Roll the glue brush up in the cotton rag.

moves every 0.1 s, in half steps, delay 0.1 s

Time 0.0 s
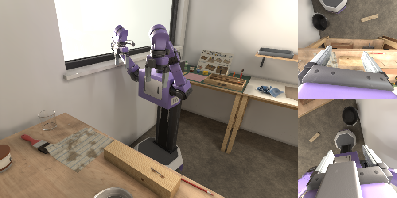C526 R456581547500600500428500569094e437559622 L511574446500600500572500431094e536556518

hold
B500500503
B501500509
B503500520
R501500498 L501500498 B504500531
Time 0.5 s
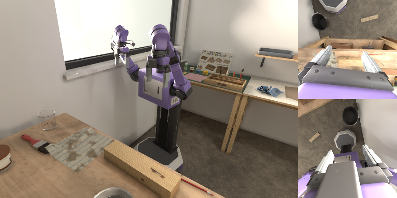C526 R457581545500600500426500568094e436559620 L514574446500600500574500432094e537556518

L502502497 B505500541
B507500549
L504500501 B508500557
R501500498 B509500565
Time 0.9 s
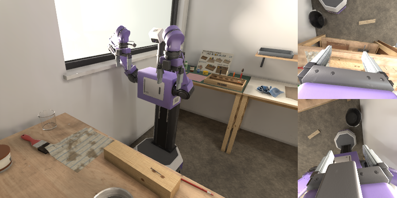C526 R462581533500600500418500557094e431559605 L532574442500600500582500443094e545556517

L503500500 B509501572
B510501578
Re495504494 B511501582
B512501585
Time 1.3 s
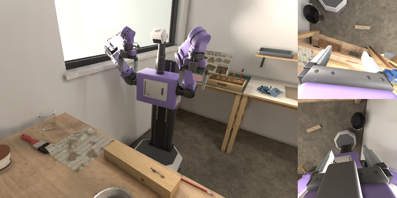C526 R473581516500600500408500539094e429559579 L561574442500600500592500461094e558555518

B512501587
L500500500 B512501588
B511501588
B511501586
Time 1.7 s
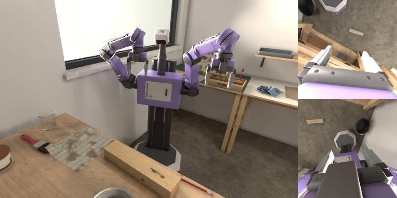C526 R490581500500600500401500515094e431559549 L594574449500600500599500485094e573555522

B511501583
B511501579
B510501574
B509501567
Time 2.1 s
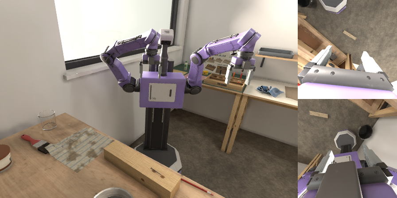C526 R509581489500600500400500493094e441559524 L622574463500600500600500507094e584555529

B508501559
B507501551
L498498499 B506500542
B504500533
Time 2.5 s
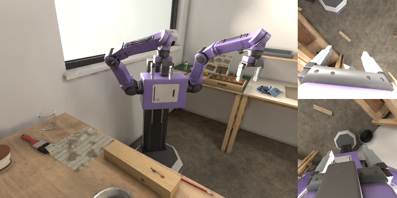C526 R523581484500600500402500478094e450559509 L638574475500600500598500522094e591555535

L497500498 B503500523
B501500513
R496498502e498496509 L496500499 B503500501
B508500489
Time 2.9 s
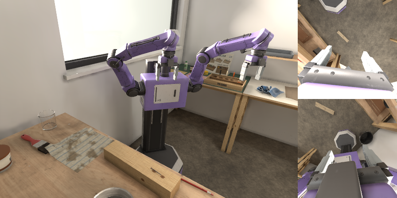C526 R527581483500600500403500474094e453559505 L642574479500600500597500526094e593555537

B518500475
R499502494 L498500493 B529499462
B539499449
L497502490 B546498438
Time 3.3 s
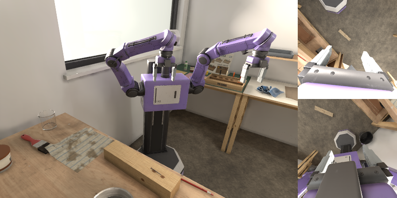C526 R521581474500600500402500483094e449559503 L635574460500600500598500517094e592556521

R496502495 L498502493 B553497430
B558496422
B562495419
L496500495 B563495416
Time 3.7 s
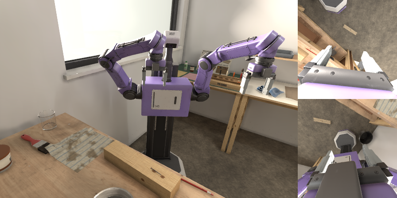C526 R505581456500600500400500503094e440559499 L613574417500600500600500497094e584556487

B564495417
L496498502 B563495420
B560495423
B554496430
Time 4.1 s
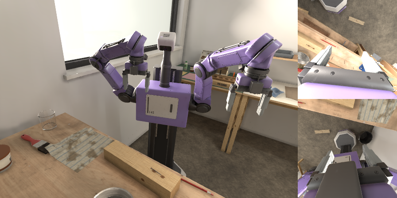C526 R482581439500600500403500526094e430559496 L579575377500600500597500474094e567556452

B548497439
B540497449
L506498505 B532498459
L505498504 B522499473
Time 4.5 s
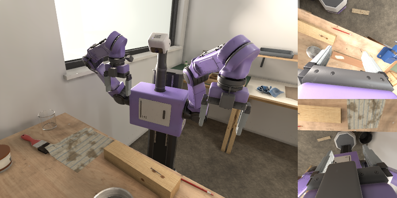C526 R465581431500600500409500541094e422559496 L551575355500600500591500459094e551556431

B512499488
R506498502 L509498504 B503499493
B499499488
B499499475
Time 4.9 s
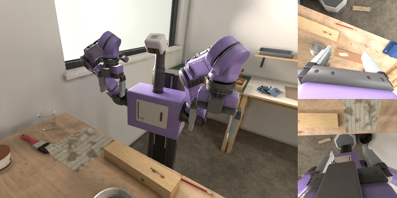C526 R463581430500600500410500543094e421559496 L547574352500600500590500457094e548556428

L494498501 B500499461
R493502500 B500499450
B500499441
L499500502 B500499433
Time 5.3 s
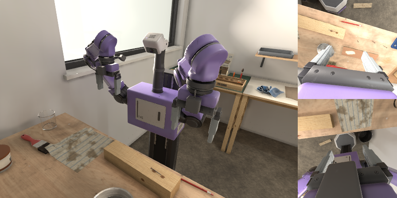C526 R454581438500600500416500555094e422559509 L527574350500600500584500446094e539556425

R502498504 B500499426
B500499421
L497500500 B500499417
R499500502 B500499415
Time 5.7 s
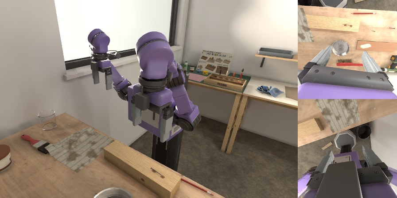C526 R443581455500600500430500571094e426559530 L495575352500600500570500429094e523556423

B500499415
B500499417
B500499421
B499499427
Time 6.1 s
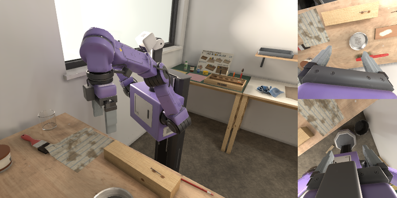C526 R435581474500600500448500586094e437559552 L462574363500600500552500414094e505556425

B499499435
B499499444
B500499453
R500500497 L501500498 B500499465
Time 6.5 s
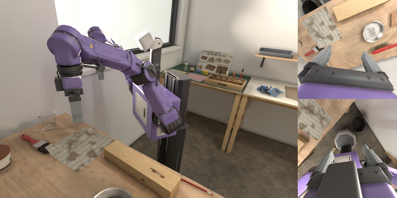C526 R433581489500600500463500593094e447559565 L441574374500600500537500407094e494556429

L502500497 B500499477
B499499490
R502500497 L505500496
hold
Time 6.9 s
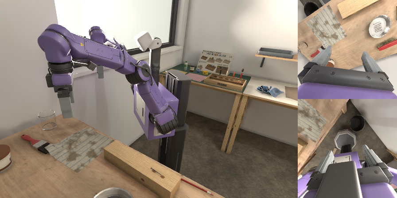C526 R433581492500600500467500594094e450559568 L437574377500600500533500406094e491556430

hold
hold
hold
R500494500 L500494500
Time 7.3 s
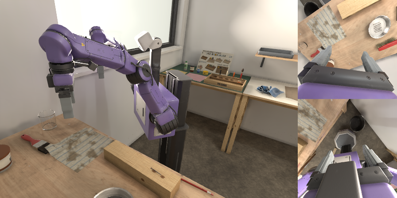C526 R433581492500600500467500594094e450559568 L437574377500600500533500406094e491556430

R500484500e500484500 L501484498e500484500
R500470500e500470500 L500470500e500470500
R500454500e499454502 L500456500e499454502
R502442501e501444498 L500442503e500446497
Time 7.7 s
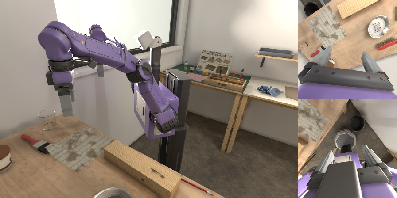C526 R433578492500600500467500594094e450555568 L437571377500600500533500406094e491552430

R502432501e498444496 L500432500e502442491
R500432500e497442498 L500430500e502440491
R500432500e494442498 L501432498e503438492
R500436500e498440499 L500436500e501438498
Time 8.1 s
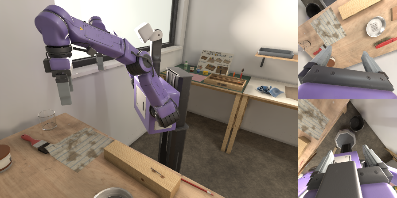C526 R433567492500600500467500594094e450546567 L437560377500600500533500406094e492543429

R500438500e500438500 L500438500e500438500
R500440500e503438500 L500440500e499440502
R500440500e503438500 L500440500e500440500
R500438500e500440500 L500438500e501440498
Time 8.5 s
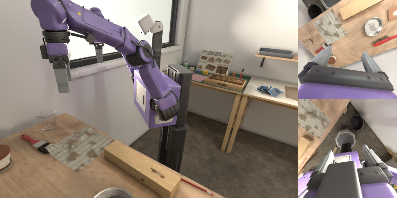C526 R433557492500600500467500594094e450536567 L437551377500600500533500406094e492533429

R500438500e500440500 L500438500e501438498
R500436500e497440500 L500436500e501438498
R500438500e500438500 L502438501e500438500
R500438500e500440500 L500438500e500440500
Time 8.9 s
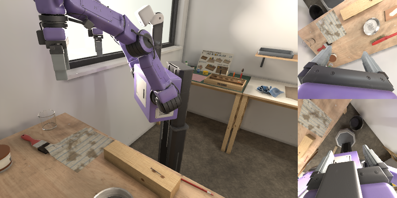C526 R433548492500600500467500594094e450527567 L437541377500600500533500406094e492523428

R500440500e502438501 L500440500e499440502
R500440500e504438501 L500440500e499440502
R500446500e505438504 L500446500e498440506
R500456500e502446504 L500456500e497446510
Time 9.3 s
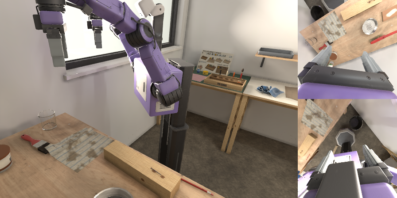C526 R433538492500600500467500594094e450517567 L437531377500600500533500406094e492514429

R500470500e499462504 L500470500e497462510
hold
hold
R500498500 L500498500
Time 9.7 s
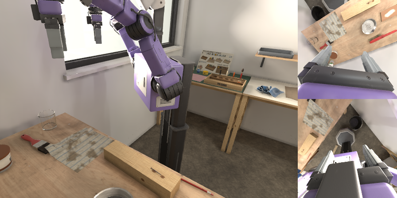C526 R433535492500600500467500594094e450512568 L437528377500600500533500406094e491509430

hold
hold
R508524486500492500500 L486516509502506501500
R513552470500484500500 L468536519500512503500
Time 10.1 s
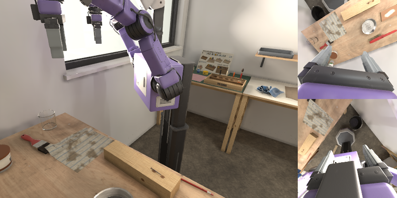C526 R433535492500600500466500594094e450512568 L437528377500600500533500406094e491509430

R519584452500476500500 L450562530502520504500
R523606440500472500500 L438580536502524504500
R528624429500468500500 L430598540502526504500e475518541
R534638421498466499477 L426610542501526506496e482514531
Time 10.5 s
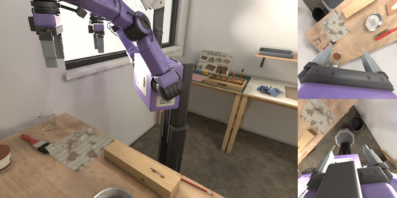C526 R436550484500600501454499589094e443516564 L428539383498600501522502402094e487511436

R539650411498464499500 L421620546502528507500e491508516
R541658408498464499465 L417630548502528507496e496504499
R542662404498462499500 L413638553502530507500e493504482
R542662404498462499489 L411644553500530507496e489506467
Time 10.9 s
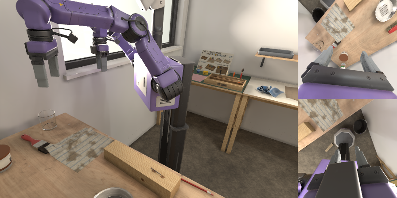C526 R442574470500600501438499578047e434522553 L416559390495600503507503400086e486513437

R541660405498462499500 L408648556501532508500e477514460
R540654410497464500500 L408648556501532508496e463528463
R537646417497466500500 L408650556501532508500e449540467
R533634425497468500500 L409650555500530510500e442552467
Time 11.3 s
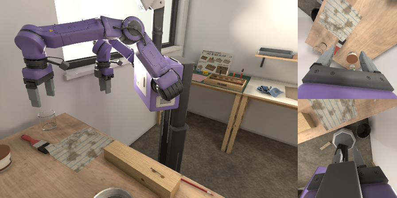C526 R448598456500600501423500564036e428530536 L401582398493600505489504401078e481516431

R527616433498470499500 L411648553500530510500
R523598445500472500500 L416646549500530510500
R516564462499480502500 L423638547500528510500
R508536479 L428634543498528509500
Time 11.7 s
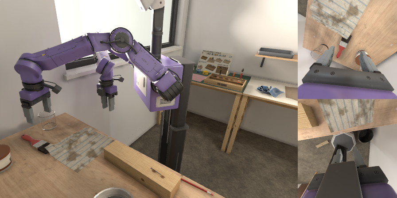C526 R452615446500600501415500552036e427538523 L388605406489599506473503404078e470527428

L436624539500526507500
L444616535500526507500
L454602528500524507500
L466590519500520507500
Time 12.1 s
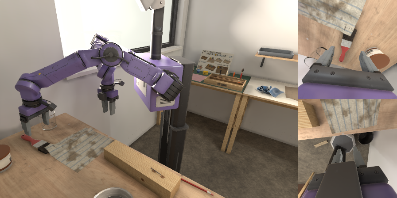C526 R453616445500600500414500550036e427538522 L378624412487599507459501409078e462540426

L479560512500514507500
hold
L496510502
hold
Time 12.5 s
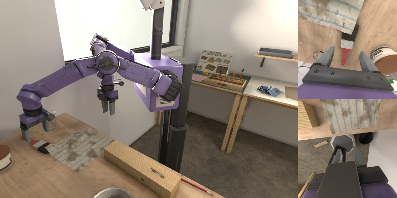C526 R453616445500600500414500550036e427538522 L376632413484598508454500411078e460545426

hold
hold
hold
hold
R500498500 L500498500
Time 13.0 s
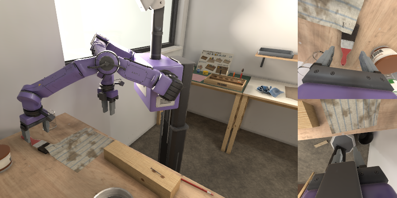C526 R453616445500600500414500550036e427538522 L376632413484598508454500411078e460545426

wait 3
R494508518 L500528500500500500489
R491514536 L502554501
R487522550 L502574501
R487522555 L502572501
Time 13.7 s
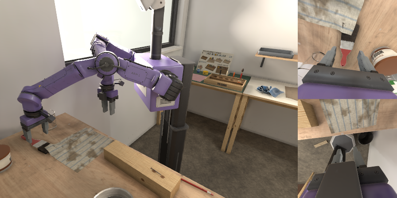C526 R452617448499600500414500550036e426539525 L376636413484598508454500411067e459548425

R489520549 L502558501
R493516540 L503542500
R496510525 L500524500500500500500
L500514500500500500460
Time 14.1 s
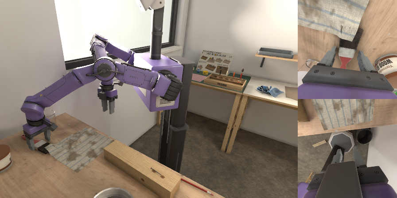C526 R450620455500600500414500550036e424539531 L376645413484598508454500411067e457552425

L500506500500500500460
L500502500500500500460
L502502501500500500490
L500500500500500500490
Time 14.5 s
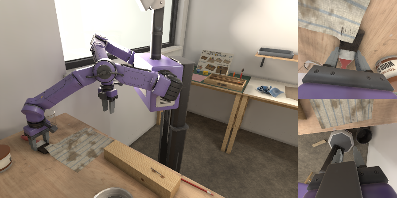C526 R450621457500600500414500550036e424539532 L376646413484598508454500411050e457553425

L495498504502500501490
L488494506504500505500
L479488512504500511500e498498503
L471484516508500516500e502494501
L466482519508500519500
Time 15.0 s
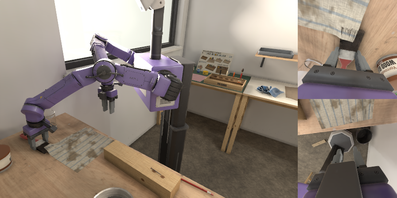C526 R450621456500600500414500550036e424539532 L373645415480598510454500411050e457553425

L462480521510500520500
L460476520512500521500
L461466519510500520500
L476446512508500516500
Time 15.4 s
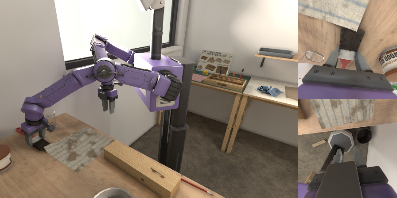C526 R450621456500600500414500550036e424539532 L367642418470594516454500411050e457552424

L494420505504500508500
L522394497500506503500
L550380490496516499500
L578388483486544495500
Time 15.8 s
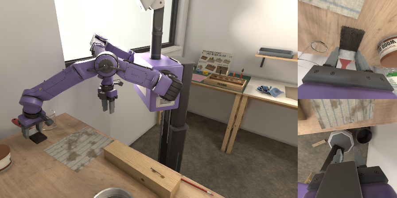C526 R450621456500600500414500550036e424539532 L368628418467593517452499412050e461542423

L597410477478572493500
L614444475473600490500e556424479
L624472470471618488500
L633492469475628486500
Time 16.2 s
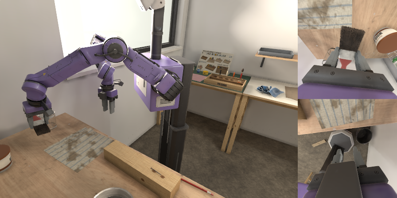C526 R450621456500600500414500550036e424539532 L384616414478596517419492442050e471528420

L637500467478634486500
L637506467485634486500
L634518468491630486500
L624548470497614488500
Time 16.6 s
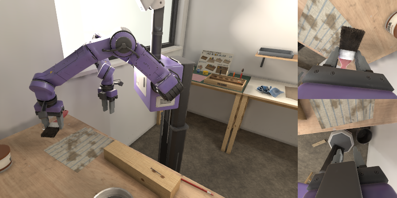C526 R450621456500600500414500550036e424539532 L405617409497599516401495509050e479522412

L615584473501594488500e515508449
L597618477502562491500
L579634481
L551622488
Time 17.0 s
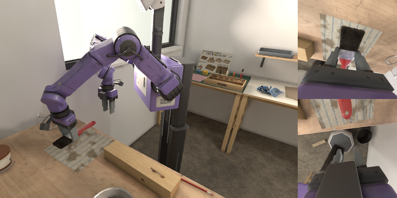C526 R450621456500600500414500550036e424539532 L421632406508598515413500549050e480524405

L529600494500504500500
L512564497
L506536499
L500516500
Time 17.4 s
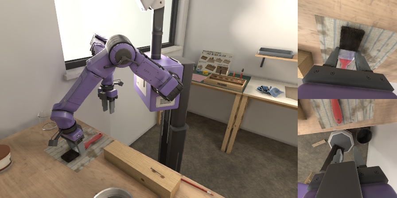C526 R450621456500600500414500550036e424539532 L425645405509598515414500550050e476529403

hold
hold
hold
R502506484 L500498500500500500520
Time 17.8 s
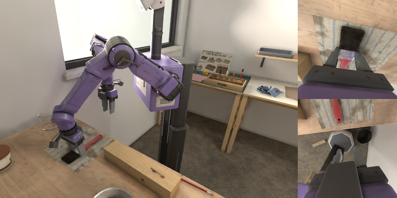C526 R450621456500600500414500550036e424539532 L425646405509598515414500550050e476530402

R506512465 L500494500
R510520443 L502478497
R514526428 L503462492497500500500
R516532415 L508444479495500504500
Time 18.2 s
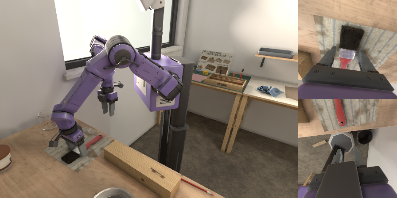C526 R451623450500600500414500550036e425541524 L425644405509599515414500550070e477528403

R518538409 L516436465491500506500
R518544406 L525444444490500507500
R518548406498502499500 L533460425487502508466
R516552412 L536490415485502506500e532480491
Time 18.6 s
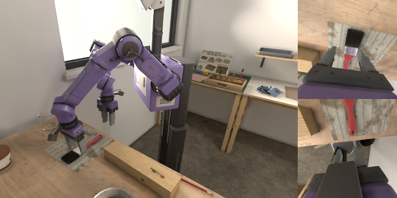C526 R454630435500600501414500551036e429547510 L428635397505599510414499550070e484522402

R514554421 L532514417485502506500e517492490
R510556440 L526534435485502506500
R507552458 L517542453487502508500
R502538477 L511534476
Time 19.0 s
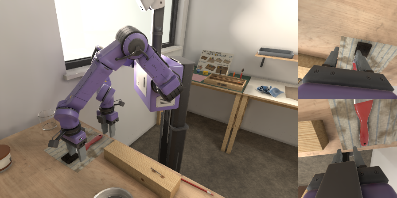C526 R456638425500600501414500551036e434555501 L432638386501600502414500551036e486521401

R502522491499500502500
hold
hold
hold
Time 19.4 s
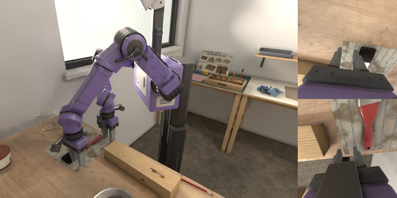C526 R456641423500600500414500551036e435557499 L433641384500600500414500552036e485522401

L500500500
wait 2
R495518504 L497518508
R492536507 L493536512
R492544507 L493546512
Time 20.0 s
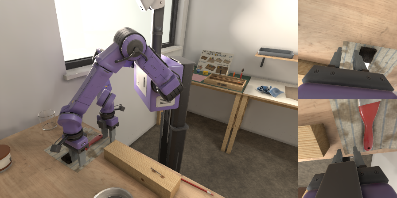C526 R456643424500600500414500551036e434558499 L433643385500600500414500552036e484523401

R494540505e502512494 L495542506
R496526502e501506498
R500512500500500500464 L502512501500500500464
R499506502 L502506501
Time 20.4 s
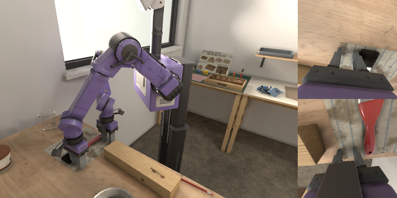C526 R455647424500600500414500551031e434560499 L432647386500600500414500552034e481526400

L499506502
hold
hold
hold
hold
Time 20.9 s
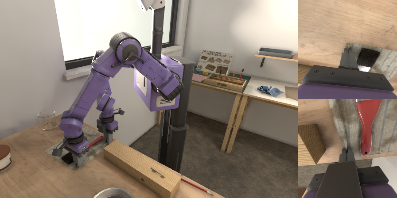C526 R455647424500600500414500551006e434560499 L432647386500600500414500552002e481526400

hold
R492488504 L492488501
R484472508 L485472506
R475456514 L475456514
R467452521 L467452521
R460462527 L460460527
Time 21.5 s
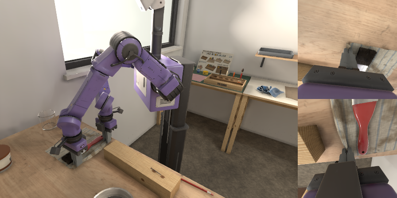C526 R452644425500600500414500551006e433556502 L430644387500600500414500552002e482524402

R454478531 L453478530
R451498529 L451500529
R454512525 L454514525
R466514519 L467514521
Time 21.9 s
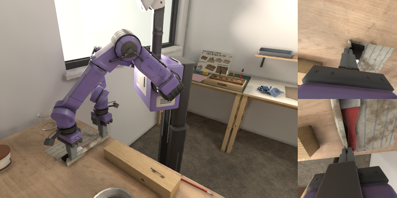C526 R446640430500600500414500551006e429555507 L423640392500600500414500552002e479525405

R480510513500500500522 L480510513499500502526
R491506508 L490504507
R492504507 L491502506
R480504513 L482502511
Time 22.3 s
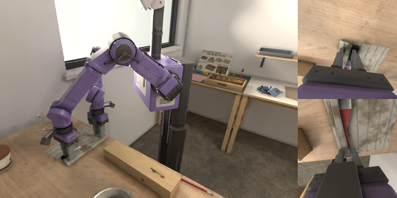C526 R442642432500600500414500551028e428555508 L419642394500600500414500551028e477527406

R466502519 L468504519
R456502525 L458502526
R454496528500500500512 L453496530500500500512
R461476526 L460476527e486506522
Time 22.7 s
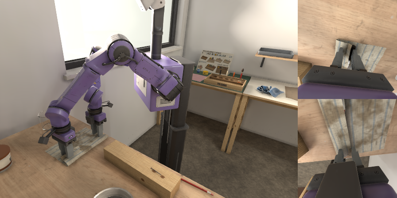C526 R437642435500600500414500551028e425555512 L414642396500600500414500551029e474529408

R470456520498498503510 L471458518500500500515e500490520
R486452515487484510500 L489452512e511480516
R499460514473466520509 L506460509500500500516
R510470517462450531500 L522474511
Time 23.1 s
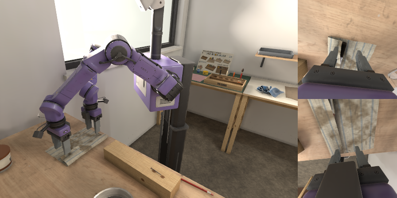C526 R432637438498600497412499548058e423550518 L410637399500600500414500551069e474527411

R516474522455440541509 L535486513500500500515
R525478526453436553500 L545496516
R534484531453432560509 L551502518500500500506
R543494532455432567500e513452532 L552506517
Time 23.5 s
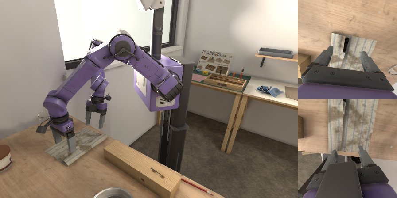C526 R434633441480593470403486521076e423542530 L415634401500600500414500551093e478523412

R551504533458432573509e514470505 L551508515
R552514531462436581500e517488463 L543510512
R552518524463444583500e523504425 L536510512
R540512513472460561500e505528444 L524508508
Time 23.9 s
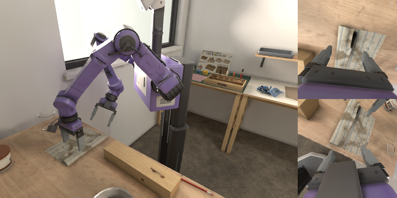C526 R441634447462572442414449494085e425538527 L423636404500600500414500551092e481520413

R528504503481476536500e478554483
Re456574529
Re446586552
R499500502499498502509e454588555 L499500502
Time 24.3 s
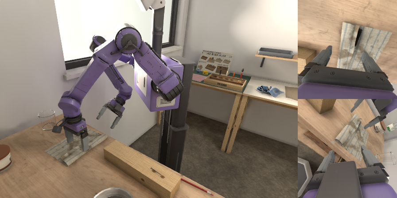C526 R445635448457556429428432489085e421548527 L425636405500600500414500551092e481519413

R506510502492492524500e481558496
R519522504483480552500e520538420
R526536502477474578500e553536355
R526540495476474589500e572560337
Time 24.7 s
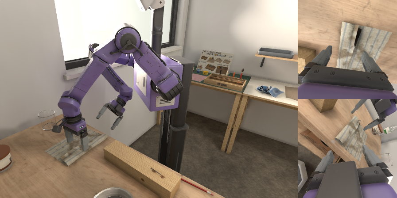C526 R446637449454547425440421489094e421556521 L425636405500600500414500551092e481519413

R519538484476480589500e567584360
R511532478477486585500e553608402
R500526477480492567500e533596445 Le498502499
R494520478487496548500e522572471
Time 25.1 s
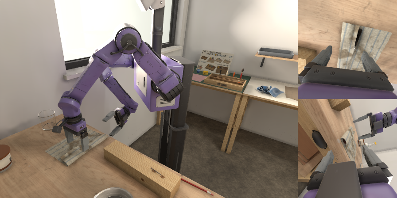C526 R449643446449512415484401495094e430570502 L425636405500600500414500551092e481519413

R492512484492498527500
hold
R498502496
hold
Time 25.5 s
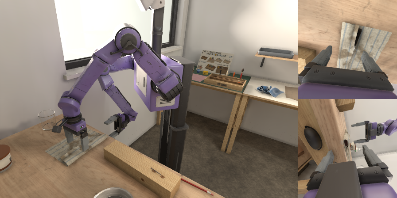C526 R448645444449500414500400500094e431575501 L425636405500600500414500551092e481519413

hold
L500522500
L500544500
L500558500
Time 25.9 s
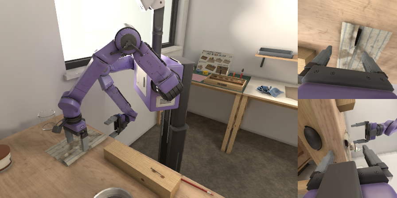C526 R448645444449500414500400500094e431575501 L425639405500600500414500551092e480521412

R500500500500500500488 L500554500
L500538500
L500524500502500501460
L502512501502500501460
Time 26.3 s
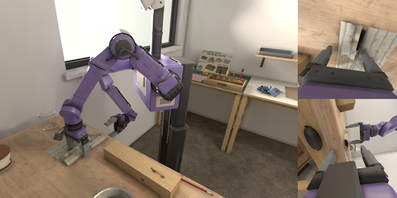C526 R448645444449500414500400500082e431575501 L425646405500600500414500551092e476525412

L502506501500500500460
L500502503500500500460
L502500504500500500460
L510500517500500500460
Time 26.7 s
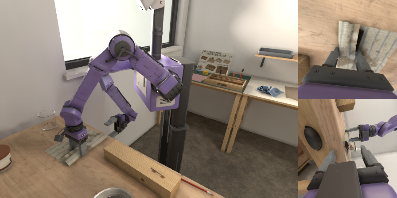C526 R448645444449500414500400500082e431575501 L425646405500600500414500551052e476525411

L520502530500500500460
L530502547
L537502557
L537502560
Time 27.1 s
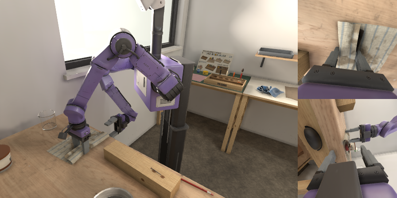C526 R448645444449500414500400500082e431575500 L428646410499600500414499552052e477522415

L535504556
L526504539
hold
R498500499500500500460
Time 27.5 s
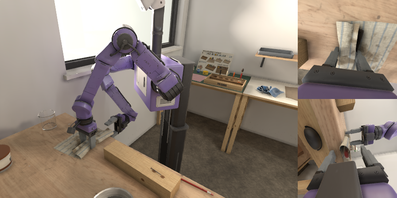C526 R448645444449500414500400500082e431575501 L432646417499600500414499552052e478520419

R498500499500500500460
R498500499500500500460
R500500500500500500460
R500500500500500500460
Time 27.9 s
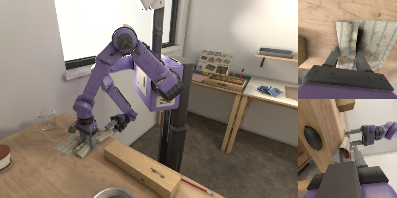C526 R448645444449500414500400500016e431575501 L433646418499600500414499551052e478520419

hold
hold
hold
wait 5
L502502501500498500526
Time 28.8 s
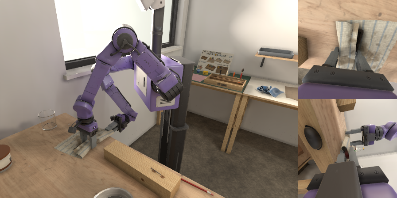C526 R448645444449500414501400499016e431575500 L433646418500600500415500552052e478520419

R498498499496500495500 L500496503500498500538e500498510
R498496499490500483500e477516528 L499474502e514484511
R498492503479500467500e468524543 L500450500
R496486505465500444500e459522555 L500446500
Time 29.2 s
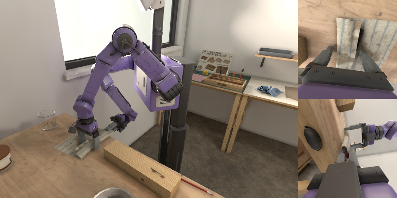C526 R448645443449500414496400502015e429576503 L433644418500600500414500551090e480518420

R492482507452500424500e464522555 L499454502
R491480506443500405500e463516560 L497464500
R488480506436500395500 L494468501501500498503
R487484508432500390500 L490466503
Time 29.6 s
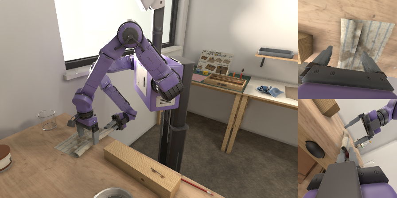C526 R447642444448500414457413525015e423579512 L433637418499600500414500551090e484515421

R487488510430500386500 L486464505
R486492512429500385500 L481462506
R484498511429500385500 L477464508
R484498511429500385500 L471470508
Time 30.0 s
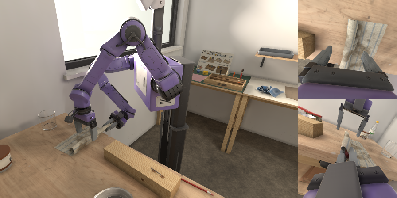C526 R445640446448500414419467549015e419583521 L431631418500600500414500551093e486513421

R484498511430498386500 L468474509
R484500511430498386500 L467480508
R484502511430498386500 L468484509
R486508509429500385500 L471490508
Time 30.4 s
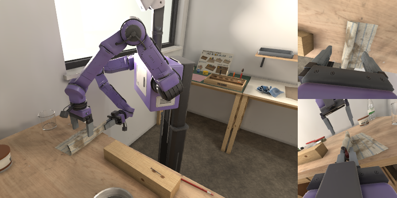C526 R442640447449500414421538548015e417585529 L426627420500600500414500551093e485514421

R487512510430500383500 L476494509
R488516509429500385500 L481498508
R490518507429500385500 L487498508
R490512507430500386500 L491500508
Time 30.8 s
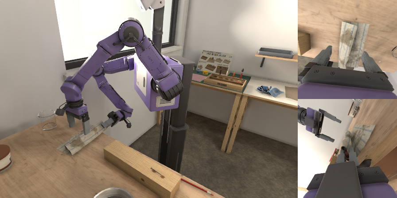C526 R440642449449500414463590522015e416589535 L422626421500600500414500551093e484515422

R491504506430500386500 L492502511
R491492506430500386500 L490502513
R492484507429500385500e497510540 L491502516
R490482507429500385500 L491502516
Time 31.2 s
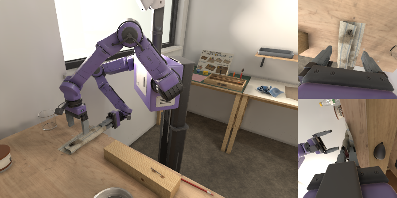C526 R439643450448500414523596486015e416591540 L420627423500600500414500551093e482515423

R488482509429500385500 L490502517
R487486510429500385500 L490502517
R484490511429500385500 L490502517
R484496511429500385500 L488502516
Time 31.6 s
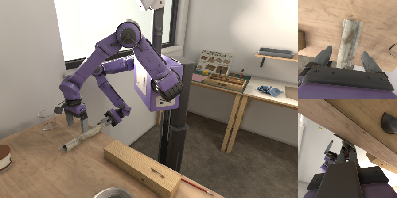C526 R437640451449500414572554457015e415592546 L419627425500600500414500551093e481516424

R484498511428500386500 L488502516
R484500511429500385500 L489502514
R484500511430500386500 L492502514
R484504511430500386500 L493502512
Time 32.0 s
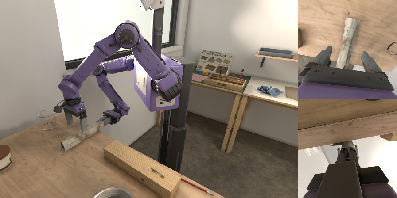C526 R434640453448500414585484449015e416593551 L417627428500600500414500551093e480517425

R486506509430500386500 L494504511
R488510509434500391500 L495512506
R488512509440498400500 L498524503
R492514507451498419500 L500534500
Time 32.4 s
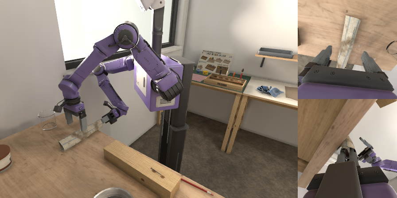C526 R432641454448500414555424467015e416594555 L416628429500600500414500551093e479518426

R494512505462498437500 L500536500
R496508502475500459500 L500528500
hold
hold
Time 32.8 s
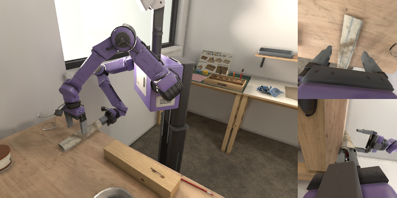C526 R431643455449500414526405485015e417595556 L416633429500600500414500551093e476520426

R500500500500500497500
hold
hold
hold
L500524500e487510510
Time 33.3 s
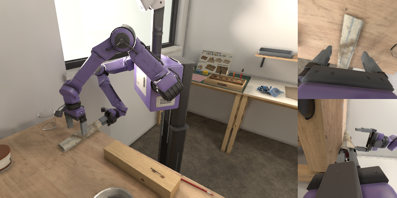C526 R431643455449500414524404486015e417595556 L416634429500600500414500551093e476521426

R501500498500500500511 L500546500e477522510
R500504500 L502564501e468532509
R500506500 L500564500
R500508500 L500550500
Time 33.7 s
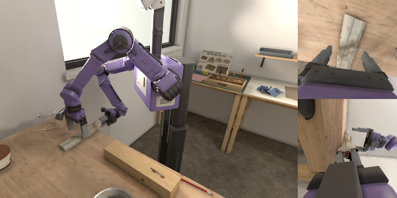C526 R431643455449500414524404486026e417595556 L416640429500600500414500551093e472525427

R502508501 L500536500499500502460
L501520498499500502460
R500504500 L500508497499500502460
L500502497500500500460
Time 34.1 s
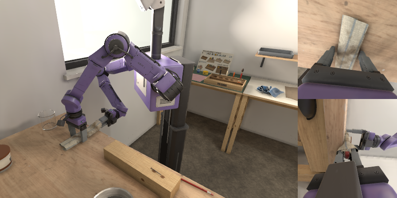C526 R431644455449500414524404486026e417596556 L416646429500600500414500551054e470527427

L498502496500500500490
L492502484500500500490
L483502470500500500490
L471502451
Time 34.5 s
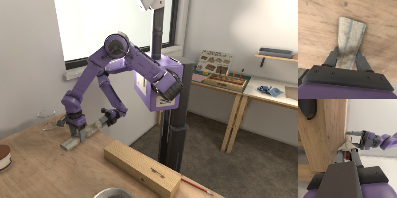C526 R431644455449500414524404486026e417596556 L415646428500600500414500551054e470528426

L463502440
L462502437
L466502445
L479502462
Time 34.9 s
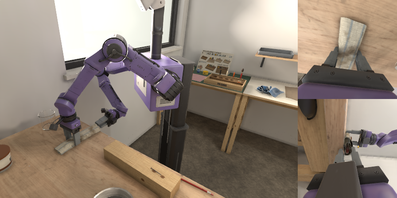C526 R431644455449500414524404486026e417596556 L410646420500600500414500551054e468531421

hold
hold
hold
L498502499
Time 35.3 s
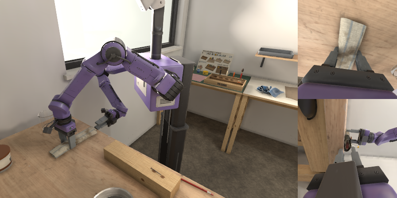C526 R431644455449500414524404486026e417596556 L408646416500600500414500551054e468532419

hold
R503492502496500502500 L498500499500500500531
R512478507491500506500
R520460513482500511530 L499486502500500500520
R528444519475500516500 L500462503
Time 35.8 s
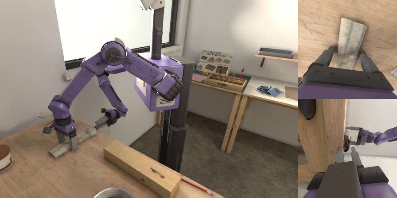C526 R432643456449497414525404488026e417596557 L408646416500600500414500551088e468532419

R533432519470500520540 L500432503500500500504
R534424515468500523534e515530516 L502408501
R532422511465500524516e515532514 L500392500
R531424508465500524500 L500384500
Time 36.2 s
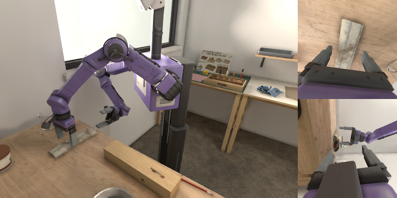C526 R437632458450479416535406503094e419600559 L408636416500600500414500551092e473526419

R530430510466500522500 L500388500
R527440510470500520500 L500400500e540458507
R520456510478500516500 L500424500
R512474507 L500454500
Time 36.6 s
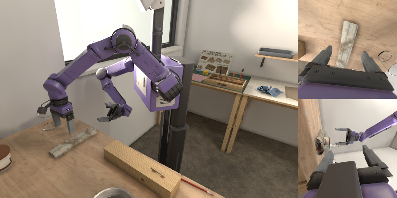C526 R441622460453459422546413518094e421604560 L408619416500600500414500551092e479519420

hold
hold
hold
hold
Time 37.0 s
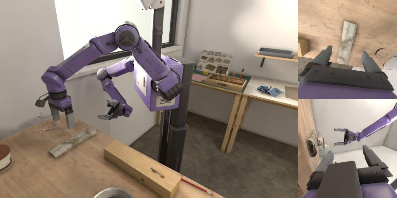C526 R442619460455455423548415522094e421604560 L408615416500600500414500551092e480518420

hold
hold
hold
hold
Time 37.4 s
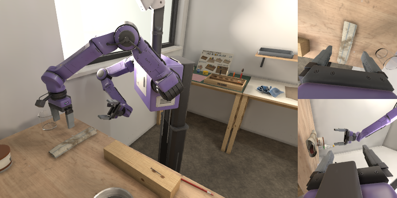C526 R442619460455455423548415522094e421604560 L408615416500600500414500551092e480518420

hold
hold
hold
hold
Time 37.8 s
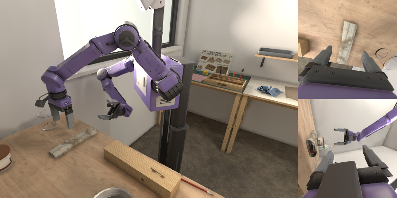C526 R442620460455455423548415522094e421604560 L408615416500600500414500551092e480518420

done
